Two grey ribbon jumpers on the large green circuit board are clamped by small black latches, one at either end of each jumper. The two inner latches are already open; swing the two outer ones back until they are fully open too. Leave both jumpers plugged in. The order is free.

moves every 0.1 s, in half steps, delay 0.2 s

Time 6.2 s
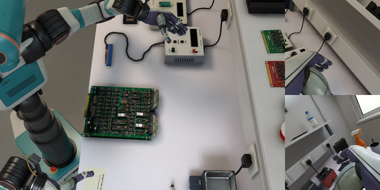C559 R465726306589535529533494406093t515490622i521603619m504605623r487605619l472601598e366778324 L529727449560541431441465427093t515510622i521397619m504395623r487394619l472399598e454757511

hold
R500498500
R498492500e506496506
R498486502e507492511
R500482502e507486511 Le486492501
R500478500e505482510 L498502500e482490501
R500472500e505476510 Le478488502
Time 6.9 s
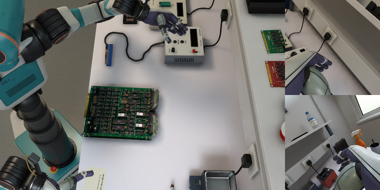C559 R465724306589535529533494406093t515490622i521603619m504605623r487605619l472601598e367776326 L530727449560541431441465427093t515510622i521397619m504395623r487394619l472399598e452756511

R498468500e505472510 Le476486502
R498466500e503468512 Le474482502
R500462500e503464512 Le472480500
R500460500e503462510 L500502502e470480500
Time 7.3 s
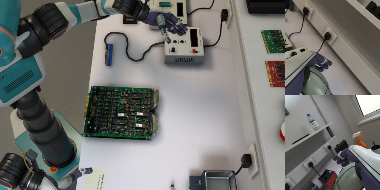C559 R465717306589535529533494406093t515490622i521603619m504605623r487605619l472601598e369770328 L529727449560541431441465427093t515510622i521397619m504395623r487394619l472399598e447752512

R500460502e503462510 Le470478500
R500458502e503460510 Le472476500
R500458500e503460508 Le472476498
R500458500e503460508 Le472476498
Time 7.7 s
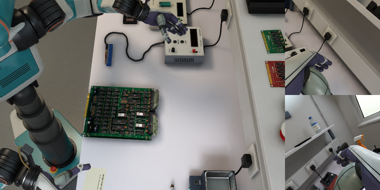C559 R465708306589535529533494406093t515490622i521603619m504605623r487605619l472601598e370761330 L530727449560541431441465427093t515510622i521397619m504395623r487394619l472399598e440747511

R500460500e503462510 Le472476496
R498462500e503462512 Le474474496
R498466500e501466510 L498498500e478476496
R498468502e503470508 Le480478496
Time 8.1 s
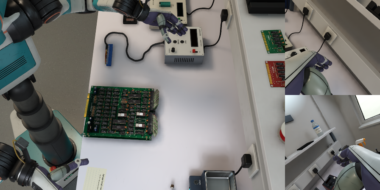C559 R465700306589535529533494406093t515490622i521603619m504605623r487605619l472601598e370752332 L530727449560541431441465427093t515510622i521397619m504395623r487394619l472399598e434742511

R500474500e504476506 Le484482497
R502478500e506480506 Le486484499
R502482502e506484506
R500488502e506490506
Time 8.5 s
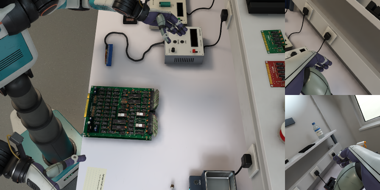C559 R465693305589535529533494406093t515490622i521603619m504605623r487605619l472601598e371746334 L530727449560541431441465427093t515510622i521397619m504395623r487394619l472399598e431738510

R500494500e506496504
Re504500502
R498498498
hold
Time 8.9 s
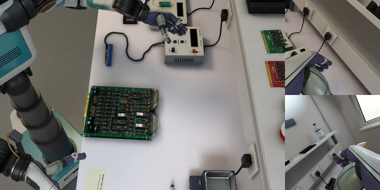C559 R465691306589535529533494406093t515490622i521603619m504605623r487605619l472601598e372745335 L529727449560541431441465427093t515510622i521397619m504395623r487394619l472399598e430737510

R498498500
hold
Lt507496501i500497499m500499500
Lt534477501i501491496m500490498r500496499
L500498500t556447489i503477487m500481494r498486493l497496497
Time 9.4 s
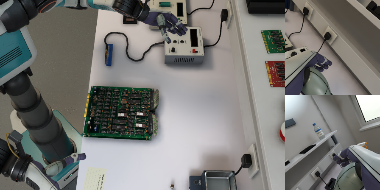C559 R465691305589535529533494406093t515490622i521603619m504605623r487605619l472601598e372745335 L529727449560541431441465427093t516509622i521396619m504395623r487394619l472399598e430737510

Lt552421469i505470479m500465482r497476485l494491493
Lt517412454i504473478m500469481r496470477l491485487
Lt486432460r497478480l491485485
Lt479464478i501497497m501491492r498493493l495494493
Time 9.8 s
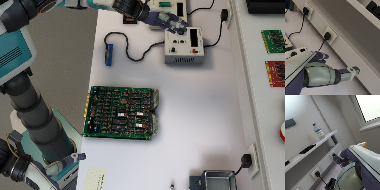C559 R465691305589535529533494406093t515490622i521603619m504605623r487605619l472601598e372745335 L530727449560541431441465427055t580434596i526366600m504362609r485371606l466390592e430737510

Lt486489495i499505505r499498498l498498498
Lt495506506i493527521m500518513r500506506l500502502
Lt492521512i491556527m499566521r502545521l501515511
R500500498 L500498498t482535511i493575519m500596500r506589508l509556516
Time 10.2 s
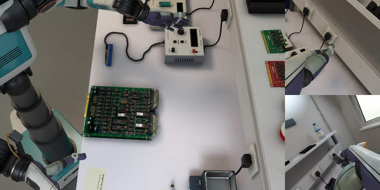C559 R465691306589535529533494406093t515490622i521603619m504605623r487605619l472601598e372745335 L529727449560541431441465427022t558400577i524369602m505357604r483362598l461383585e430737510

L500498496t471544501i498560506m502587472r508595477l516577496
Lt472537495i500533498l517567475
R500498500 Lt481522494r503523473l514533474
L500500502t491508495i500503499m500504492r501505491l508509483
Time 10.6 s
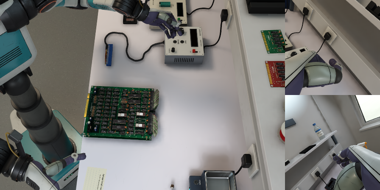C559 R465691306589535529533494406093t515490622i521603619m504605623r487605619l472601598e372745335 L529727449560541431441465427000t537437586i517440622m506455601r489456600l468449597e430737510

R500498502 L500500502t496503496r500503493l502503493
L498500500502502500500t498502498m500501498
L499504488510510499500i500504499
L498514468522522500500t499502500l500500499
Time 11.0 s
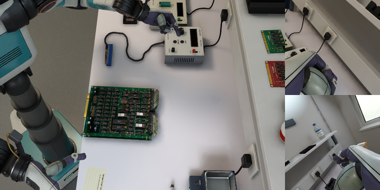C559 R465691306589535529533494406093t515490622i521603619m504605623r487605619l472601598e372745335 L529727449559542431441465427000t522453580i517446620m506463588r491468580l481468572e430736510

R500500500 L496526448536538499500i501504499e533472517
L491540435550552498500i500501500e545462519
L483554431560562497500i500501500e554450522
L473568430566570497500e563440521
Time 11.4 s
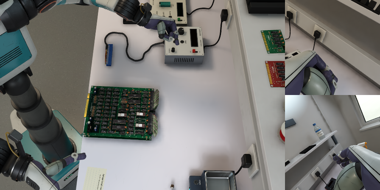C559 R465691306589535529533494406093t515490622i521603619m504605623r487605619l472601598e372745335 L528732440545556430425481436000t522455580i518450619m506464587r491469578l480468571e434733513

L463580439570576497500e567432517
L455588454572580498500e567430513
L452590472568580497500e566432505
L453584488562574497500e560436501
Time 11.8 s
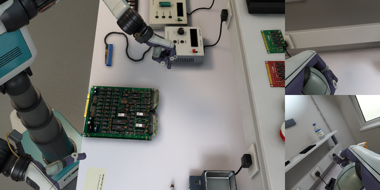C559 R465691306589535529533494406093t515490622i521603619m504605623r487605619l472601598e372745335 L519752426510590459401507491000t522455580i518450619m506464587r491469578l480468571e452716517

L458574503554566498500e551444494
L465560511544554499500e543452491
L473544514532540500500e531466492
L483524511518524499500
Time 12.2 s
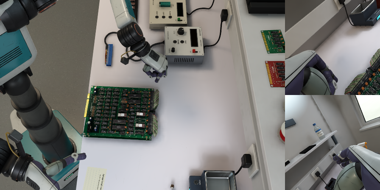C559 R465691306589535529533494406093t515490622i521603619m504605623r487605619l472601598e372745335 L510768426501600494408503538000t522455580i518450619m506464587r491469578l480468571e461706517

L494508504506510500500
L498500502502504500500
hold
hold
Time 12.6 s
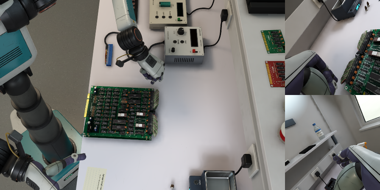C559 R465691306589535529533494406093t515490622i521603619m504605623r487605619l472601598e372745335 L507773428501600506415497553000t522455580i518450619m506464587r491469578l480468571e466701515

R502500500
hold
L498504498
L499516492
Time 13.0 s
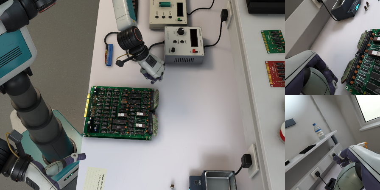C559 R465691306589535529533494406093t515490622i521603619m504605623r487605619l472601598e372745335 L508773428501600507415497553000t522455580i518450619m506464587r491469578l480468571e466701516

L499526488
L499536486500502500500
L499538486
L499532492
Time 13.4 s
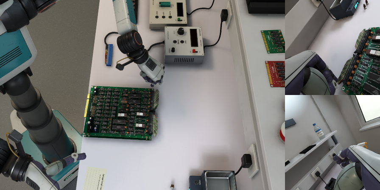C559 R465691306589535529533494406093t515490622i521603619m504605623r487605619l472601598e372745335 L507778426501600507415497553000t522455580i518450619m506464587r491469578l480468571e468703513

L498524496e498516494
L498518498e500508496
L500514500e496510500
L500514500
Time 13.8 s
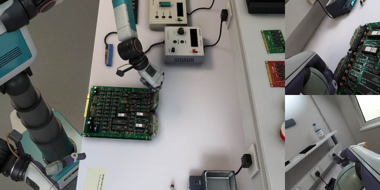C559 R465691306589535529533494406093t515490622i521603619m504605623r487605619l472601598e372745335 L507784425501600507416497553000t522455580i518450619m506464587r491469578l480468571e468707511

L498512502
L496512502500502502500i500498501
hold
L494512504i499496501
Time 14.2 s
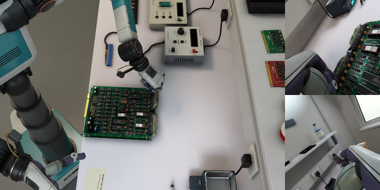C559 R465691306589535529533494406093t515490622i521603619m504605623r487605619l472601598e372745335 L508785425502600506416498554000t522455580i518453618m506464587r491469578l480468571e467709511

L494512504
L494508504i499495502
L496494504
L500482506i499495502
L511476513i500498500
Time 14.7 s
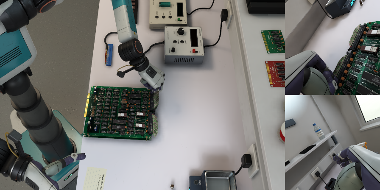C559 R465691306589535529533494406093t515490622i521603619m504605623r487605619l472601598e372745335 L508785425501600506416498554000t522455580i518452619m506464587r491469578l480468571e468708511

L515484517i500501500
L509496511i500503499
L502504502
L500508500
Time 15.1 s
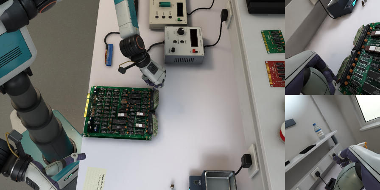C559 R465691306589535529533494406093t515490622i521603619m504605623r487605619l472601598e372745335 L510782427501600506416497554000t522455580i517448620m506464587r491469578l480468571e469702512

L500506500
R498498502
L498500502
R500500498
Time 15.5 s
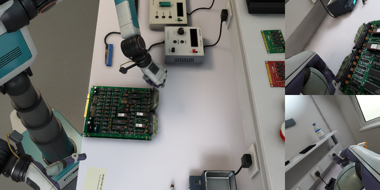C559 R465691306589535529533494406093t515490622i521603619m504605623r487605619l472601598e372745335 L510783427501600506416497554000t522455580i518450619m506464587r491469578l480468571e469703512

R500500498 L500500498
hold
L500500500
L500502498
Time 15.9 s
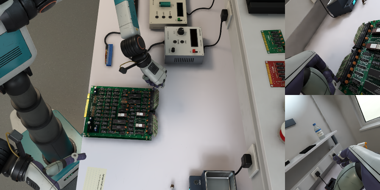C559 R465691305589535529533494406093t515490622i521603619m504605623r487605619l472601598e372745335 L510783427501600506416497554000t522455580i518450619m506464587r491469578l480468571e469704512

L500504500
L500506500
L500508500
L500508500
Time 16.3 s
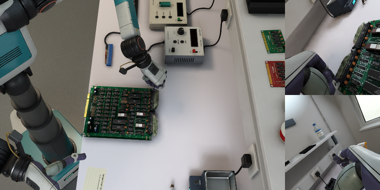C559 R465691305589535529533494406093t515490622i521603619m504605623r487605619l472601598e372745335 L510784427501600506416497554000t522455580i518450619m506464587r491469578l480468571e468705512

L498508500
L498510500
L498510502i500501500
L496510502
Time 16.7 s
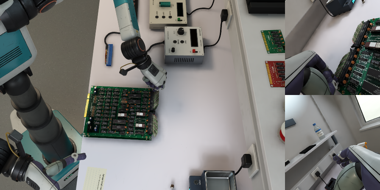C559 R465691306589535529533494406093t515490622i521603619m504605623r487605619l472601598e372745335 L510786427501600506416497554000t522455580i518451619m506464587r491469578l480468571e468707512

L496510502i500499500
Li499497501
Li499496501
L496512502
L496518502i499495502
L494522504
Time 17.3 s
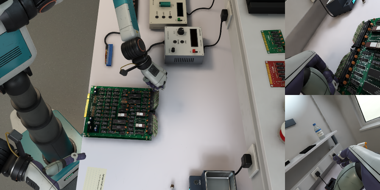C559 R465691306589535529533494406093t515490622i521603619m504605623r487605619l472601598e372745335 L510786427501600506416498554000t522455580i518453618m506464587r491469578l480468571e468707511

L493522508i499493502
L493522510
L493522512i499492503
L493522513i498491503
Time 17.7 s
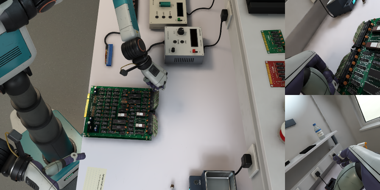C559 R465691305589535529533494406093t515490622i521603619m504605623r487605619l472601598e372745335 L511786427502600505416499554000t522455580i518455618m506464587r491469578l480468571e468707512

Li498490503
R502500500
R506500500 Li498491503
hold
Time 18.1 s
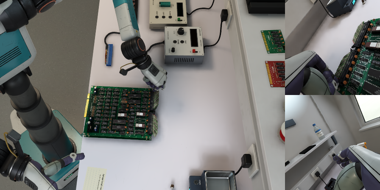C559 R464691305589535529533494406093t515490622i521603619m504605623r487605619l472601598e372745335 L510786427502600505416499555000t522455580i518453618m506464587r491469578l480468571e468707512

Li498490503
L495526514
L495528514i498489503
L495530514i498487503
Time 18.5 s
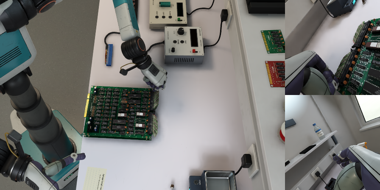C559 R465691305589535529533494406093t515490622i521603619m504605623r487605619l472601598e372745335 L511786427502600505416499554000t522455580i518453618m506464587r491469578l480468571e467706512

L495532514
Li498486504
Li498485504
Li497484504
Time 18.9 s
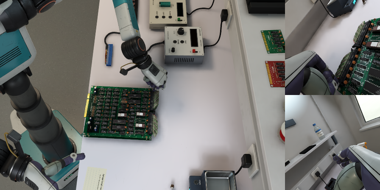C559 R465691305589535529533494406093t515490622i521603619m504605623r487605619l472601598e372745335 L511786427502600505416499555000t522455580i518454618m506464587r491469578l480468571e467707512

R504500500
L493532514i497483504
L493534515i497480505
L493536515i497484505
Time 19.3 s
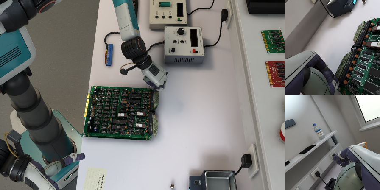C559 R465691305589535529533494406093t515490622i521603619m504605623r487605619l472601598e372745335 L511786427502600505416499555000t522455580i518454617m506464587r491469578l480468571e467706512

L493538515i498486505
L493540517i498487504
Li498489504
hold
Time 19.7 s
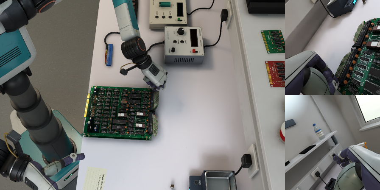C559 R465691305589535529533494406093t515490622i521603619m504605623r487605619l472601598e372745335 L511786427502600504416500555000t522455580i519455616m506464587r491469578l480468571e467707512

R502498504 L489538515i498489505
Li498488505
L489538513i498491505
L489532513
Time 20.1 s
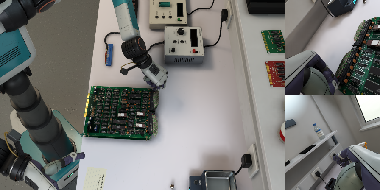C559 R465691306589535529533494406093t515490622i521603619m504605623r487605619l472601598e372745335 L511786428502600504416500554000t522455580i519457615m506464587r491469578l480468571e467707512

L489518509i498492504
R502500500 L490508505i499493503e502498498
L494506504e502498500
L494504506e498498502
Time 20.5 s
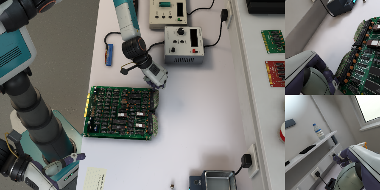C559 R465691305589535529533494406093t515490622i521603619m504605623r487605619l472601598e372745335 L511786428501600506416498554000t522455580i519456617m506464587r491469578l480468571e468705512

R500500502 L493504508e496498504
L496504506i500498501e498500502
L498504506
L497504508i499500500
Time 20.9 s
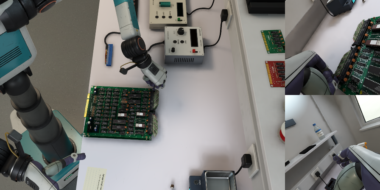C559 R465691306589535529533494406093t515490622i521603619m504605623r487605619l472601598e372745335 L510786428501600506416498554000t522455580i518453618m506464587r491469578l480468571e468705512

R500498500 Li500501500
L498500506i499499500
L498494504i500498501
L498490504
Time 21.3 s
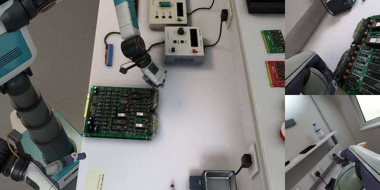C559 R465691306589535529533494406093t515490622i521603619m504605623r487605619l472601598e372745335 L510786429501600506416497554000t522455580i518453618m506464587r491469578l480468571e468704513

L498484504
L500480500i500499500
L503472484
L504472476
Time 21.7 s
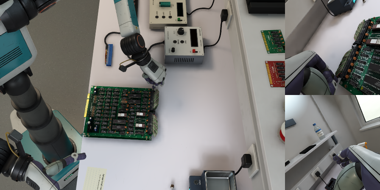C559 R465691305589535529533494406093t515490622i521603619m504605623r487605619l472601598e372745335 L510783430501600506416497554000t522455580i518451619m506464587r491469578l480468571e468701514

L503484484
hold
L500500502
hold
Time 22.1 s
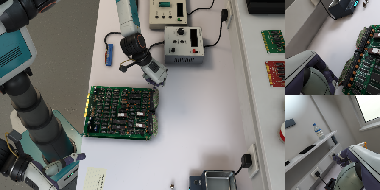C559 R465691305589535529533494406093t515490622i521603619m504605623r487605619l472601598e372745335 L510779426501600506416497554000t522455580i518450619m506464587r491469578l480468571e471700512

R498500500
hold
L498500498500498500500
L499498486496492498500
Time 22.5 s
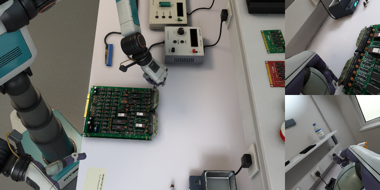C559 R465691306589535529533494406093t515490622i521603619m504605623r487605619l472601598e372745335 L510779427501600506416497554000t522455580i518450619m506464587r491469578l480468571e470700512

L498494470490484497500
L497492458486474497500
L496492450484470497500
L494494445484468497500
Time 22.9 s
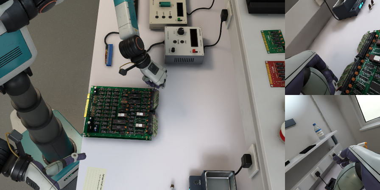C559 R465691306589535529533494406093t515490622i521603619m504605623r487605619l472601598e372745335 L510778421502600500410502543000t522455580i518450619m506464587r491469578l480468571e468710510

L494494443484468495500e478586452
L494494443482468495500
L494496445482468495500
L494498445484468497500
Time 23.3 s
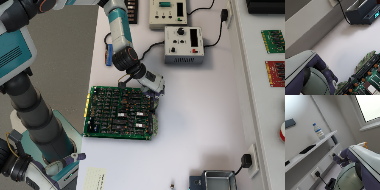C559 R465691305589535529533494406093t515490622i521603619m504605623r487605619l472601598e372745335 L509777409506599490403508523000t522455580i518450619m506464587r491469578l480468571e464725503

R498498502 L494498445484468497500
L494498443482468495500
L495500439482468495500
L495502441484468497500
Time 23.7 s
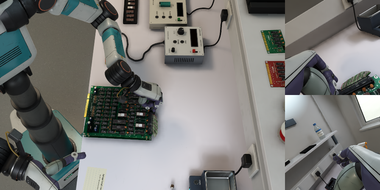C559 R465691306589535529533494406093t515490622i521603619m504605623r487605619l472601598e372745335 L508777397512597479401512496000t522455580i518450619m506464587r491469578l480468571e458742488

L494502443484468497500e478540420
L496502452486474495500
L497502464490480497500
L497502482494488500500
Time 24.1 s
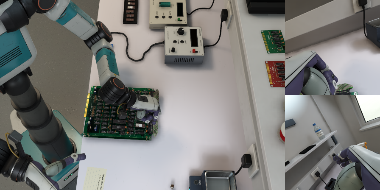C559 R465691305589535529533494406093t515490622i521603619m504605623r487605619l472601598e372745335 L508777382522593471406513469000t522455580i518450619m506464587r491469578l480468571e451754467

hold
hold
hold
hold
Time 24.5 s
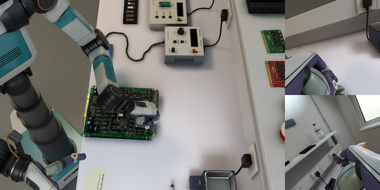C559 R465691305589535529533494406093t515490622i521603619m504605623r487605619l472601598e372745335 L507777380524592470408512464000t522455580i518450619m506464587r491469578l480468571e450756463

hold
hold
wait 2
L494516500
L488528497500498498500
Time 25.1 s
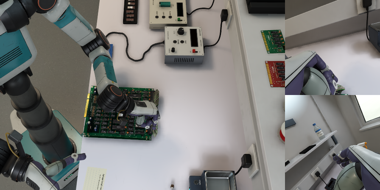C559 R465691305589535529533494406093t515490622i521603619m504605623r487605619l472601598e372745335 L508777380524592470408512464000t522455580i518450619m506464587r491469578l480468571e450755463

L490526497
R502500500 L498516500
L502510502
L500508502
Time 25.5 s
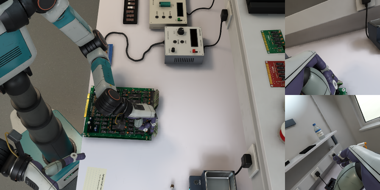C559 R465691305589535529533494406093t515490622i521603619m504605623r487605619l472601598e372745335 L506782379525592470408513463000t522455580i518450619m506464587r491469578l480468571e447757463

hold
hold
hold
hold
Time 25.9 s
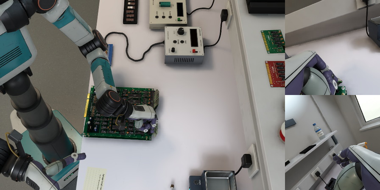C559 R465691305589535529533494406093t515490622i521603619m504605623r487605619l472601598e372745335 L506784379525592470408513463000t522455580i518450619m506464587r491469578l480468571e447757463

hold
L498498498
hold
L498498498
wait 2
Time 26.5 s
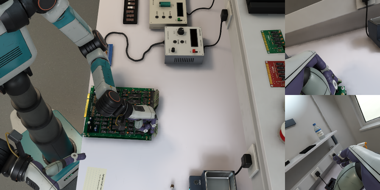C559 R465691306589535529533494406093t515490622i521603619m504605623r487605619l472601598e372745335 L506784379525592470408513463000t522455580i518450619m506464587r491469578l480468571e447757463

hold
L500502500
R500498502 L502504502
L500506502
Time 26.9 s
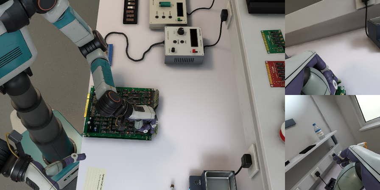C559 R465691305589535529533494406093t515490622i521603619m504605623r487605619l472601598e372745335 L506784379525592470408513463000t522455580i518450619m506464587r491469578l480468571e447757462

R500500498 L500508500
L500510498
L500510500
L500512500
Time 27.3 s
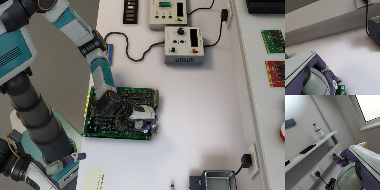C559 R465691306589535529533494406093t515490622i521603619m504605623r487605619l472601598e372745335 L506785379525592470408513463000t522455580i518451619m506464587r491469578l480468571e446757463

R500500500 L500512502e504498504
L498512502500500502500
R502500500 Li499497501
hold
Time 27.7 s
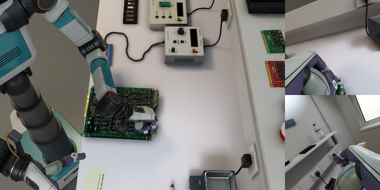C559 R465691306589535529533494406093t515490622i521603619m504605623r487605619l472601598e372745335 L506786379525592470408513463000t522455580i518452619m506464587r491469578l480468571e447756463

Li499496501
L498514502
L498520502i499496501
L498524502i499495501
L498526500
Li498494502
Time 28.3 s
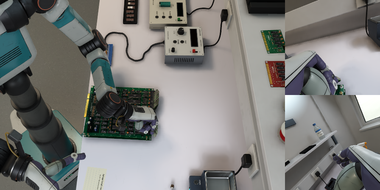C559 R465691306589535529533494406093t515490622i521603619m504605623r487605619l472601598e372745335 L506786379526592469408513463000t522455580i518453618m506464587r491469578l480468571e447757463

Li498493502
L496526496i498493502
R504500498 L498526498
R504500498 Li498492502
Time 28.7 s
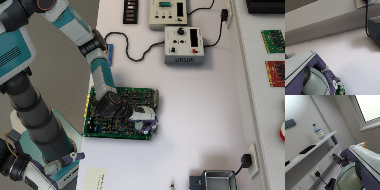C559 R464691306589535529533494406093t515490622i521603619m504605623r487605619l472601598e372745335 L506786379526591469408513463000t522455580i518452618m506464587r491469578l480468571e447757463

hold
Li498490503
Li497487504
L494510502i497486504
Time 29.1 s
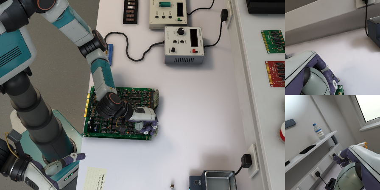C559 R465691306589535529533494406093t515490622i521603619m504605623r487605619l472601598e372745335 L507786378526591469408513463000t522455580i518454617m506464587r491469578l480468571e447757463

L490490499i497490504
L494482500i497488503
L504484502i499498501
L504494504i501505499
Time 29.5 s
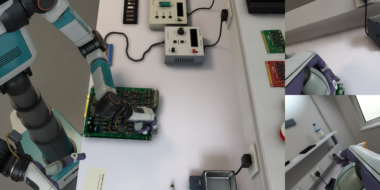C559 R465691305589535529533494406093t515490622i521603619m504605623r487605619l472601598e372745335 L505786378524592470408512463000t522455580i517446620m506464587r491469578l480468571e447757462

L502498502i502511497
Li501506498
Li500503499
Li500501500
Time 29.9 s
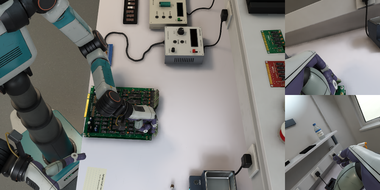C559 R465691305589535529533494406093t515490622i521603619m504605623r487605619l472601598e372745335 L506784379524592470408512463000t522455580i517448620m506464587r491469578l480468571e447757462

L500502500i500500501
L500506500
L500508500
L500508500
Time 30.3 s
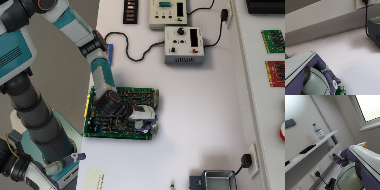C559 R465691305589535529533494406093t515490622i521603619m504605623r487605619l472601598e372745335 L506784379524592470408512463000t522455580i518451619m506464587r491469578l480468571e447757462

L498510502
L498512502
L498510500
hold
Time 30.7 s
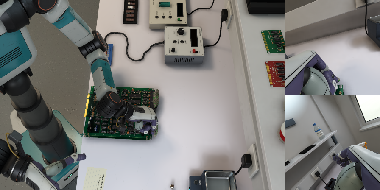C559 R465691305589535529533494406093t515490622i521603619m504605623r487605619l472601598e372745335 L506786379524592470408512463000t522455580i518451619m506464587r491469578l480468571e446757463

R502500498 L498508498
R500500498 L496508494
L496508494
R500500498 L496508496
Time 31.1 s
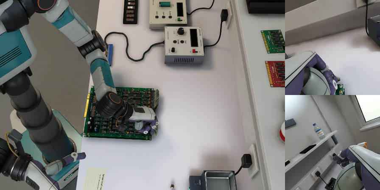C559 R465691306589535529533494406093t515490622i521603619m504605623r487605619l472601598e372745335 L506786379525592469408512463000t522455580i518451619m506464587r491469578l480468571e446757462

L496504496i499498501
L496500494e506498498
R502500502 L496494496
L498486498
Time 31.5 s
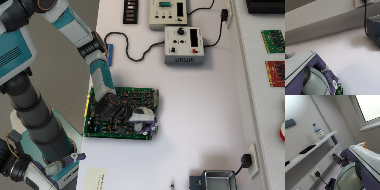C559 R465691305589535529533494406093t515490622i521603619m504605623r487605619l472601598e372745335 L505786377525592470408512463000t522455580i518450619m506464587r491469578l480468571e446757461

L500474502i500501500
R498498500 L502464504
L509466511
L517474519
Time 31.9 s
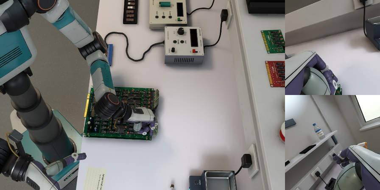C559 R465691306589535529533494406093t515490622i521603619m504605623r487605619l472601598e372745335 L505783377524592470408512463000t522455580i518449620m506464587r491469578l480468571e447757461

L513484519
L505494508
hold
L500498500
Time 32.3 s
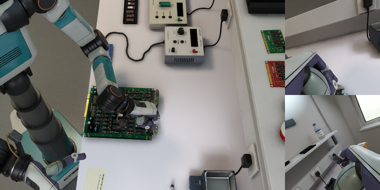C559 R465691306589535529533494406093t515490622i521603619m504605623r487605619l472601598e372745335 L508777380524592470408512463000t522455580i518450619m506464587r491469578l480468571e449756463

hold
L498488504496500494500
L494470504489500485500
L487456507484500479500e491496533
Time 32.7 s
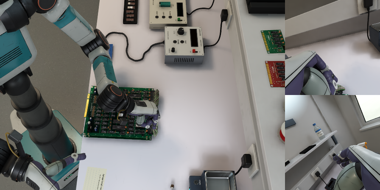C559 R465691305589535529533494406093t515490622i521603619m504605623r487605619l472601598e372745335 L508777380525592469408512463000t522455580i518450619m506464587r491469578l480468571e449756463

L481448515480500472500
L472446522478500470500
L466450526476500470500
R502500500 L460458529476500470500
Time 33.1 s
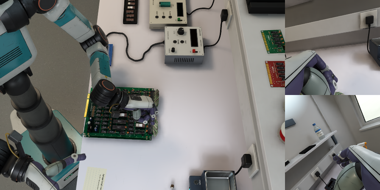C559 R465691305589535529533494406093t515490622i521603619m504605623r487605619l472601598e372745335 L506768382538583460410522461000t522455580i518450619m506464587r491469578l480468571e447755469

L455466533478500468500e463488559
L458474531482500473500e470486552
L466484526484500479500e473490540
L477492514489500487500e482494525
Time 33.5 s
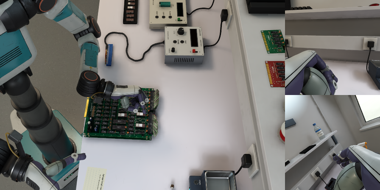C559 R465691306589535529533494406093t515490622i521603619m504605623r487605619l472601598e372745335 L496757388557562446418536456000t522455580i518450619m506464587r491469578l480468571e437753484

L490496505496500494500
hold
hold
R500500500
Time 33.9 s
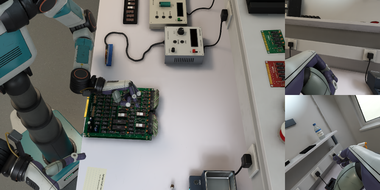C559 R465691306589535529533494406093t515490622i521603619m504605623r487605619l472601598e372745335 L493755391562554442421540453000t522455580i518450619m506464587r491469578l480468571e435752488

L500500500
hold
L502500502
L502500502
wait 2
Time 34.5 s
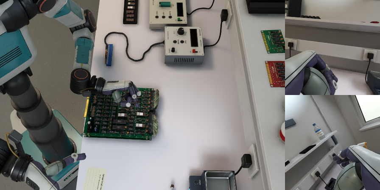C559 R465691305589535529533494406093t515490622i521603619m504605623r487605619l472601598e372745335 L493755391562554442421540453000t522455580i518450619m506464587r491469578l480468571e435752488

hold
Lt499501508i499491502m500498505r500500501
Lt497511527i499474504m499485521r499494516l499498507
Lt495536540i500456501m498464533r497476536l496485525
Lt495548534i503458498m498446530r497449541l491458534
Lt496546517i505474497m499453517r498436526l492442523
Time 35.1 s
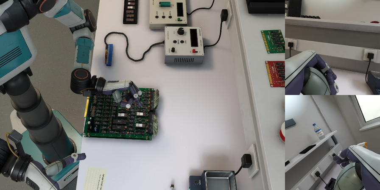C559 R465691305589535529533494406093t515490622i521603619m504605623r487605619l472601598e372745335 L493755391562554442421540453011t519464605i516426623m505450607r490463595l479466580e435752488

Lt498526503i504486497m500469504r499452508l496450506
L498498502t499512499m500481499r500473498l499468494
Lr500488497l500485494
Ll500492496
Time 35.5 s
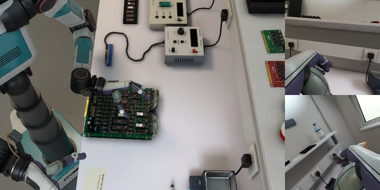C559 R465691306589535529533494406093t515490622i521603619m504605623r487605619l472601598e372745335 L493755392562554443421540453093t515508622i521397619m504401623r487400621l472406602e435752488

L500500498
hold
hold
hold
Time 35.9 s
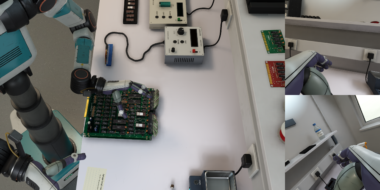C559 R465691305589535529533494406093t515490622i521603619m504605623r487605619l472601598e372745335 L493755391562554442421540454093t515510622i521396619m504395623r488394620l472398598e435752488

hold
hold
hold
hold
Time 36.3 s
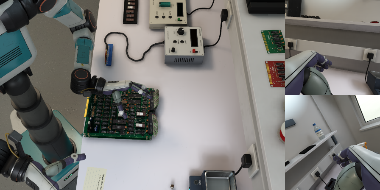C559 R465691305589535529533494406093t515490622i521603619m504605623r487605619l472601598e372745335 L493755391561554442421540454093t515511622i521396619m504395623r488394620l472398598e435752488

hold
hold
hold
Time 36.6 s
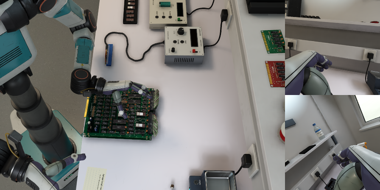C559 R465691305589535529533494406093t515490622i521603619m504605623r487605619l472601598e372745335 L493755391561554442421540454093t515511622i521396619m504395623r488394620l472398598e435752488

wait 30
L498498504
R502500502 L500500502
R500500500 L500500498
hold
hold
hold
hold
hold
hold
hold
hold
hold
hold
hold
hold
hold
hold
hold
hold
hold
hold
L498498504
R502500500
R502500500 L502500502
hold
hold
hold
hold
hold
hold
hold
hold
hold
hold
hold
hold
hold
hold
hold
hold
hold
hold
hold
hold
L498498500
R496498502
R500500498 L500500498
R500500498
R498498500
hold
hold
L500498500
hold
hold
hold
hold
hold
hold
hold
hold
hold
hold
hold
hold
R500498502
R500498502
L500500500
L500500500
hold
hold
R500500500
hold
hold
hold
L500500500
hold
hold
hold
hold
hold
hold
hold
hold
hold
hold
hold
hold
R498498502
hold
R500500500 L500500500
R500500498 L500500498
hold
R498498500
L500498500
hold
hold
hold
hold
hold
hold
hold
hold
hold
hold
hold
hold
hold
R498498504
done
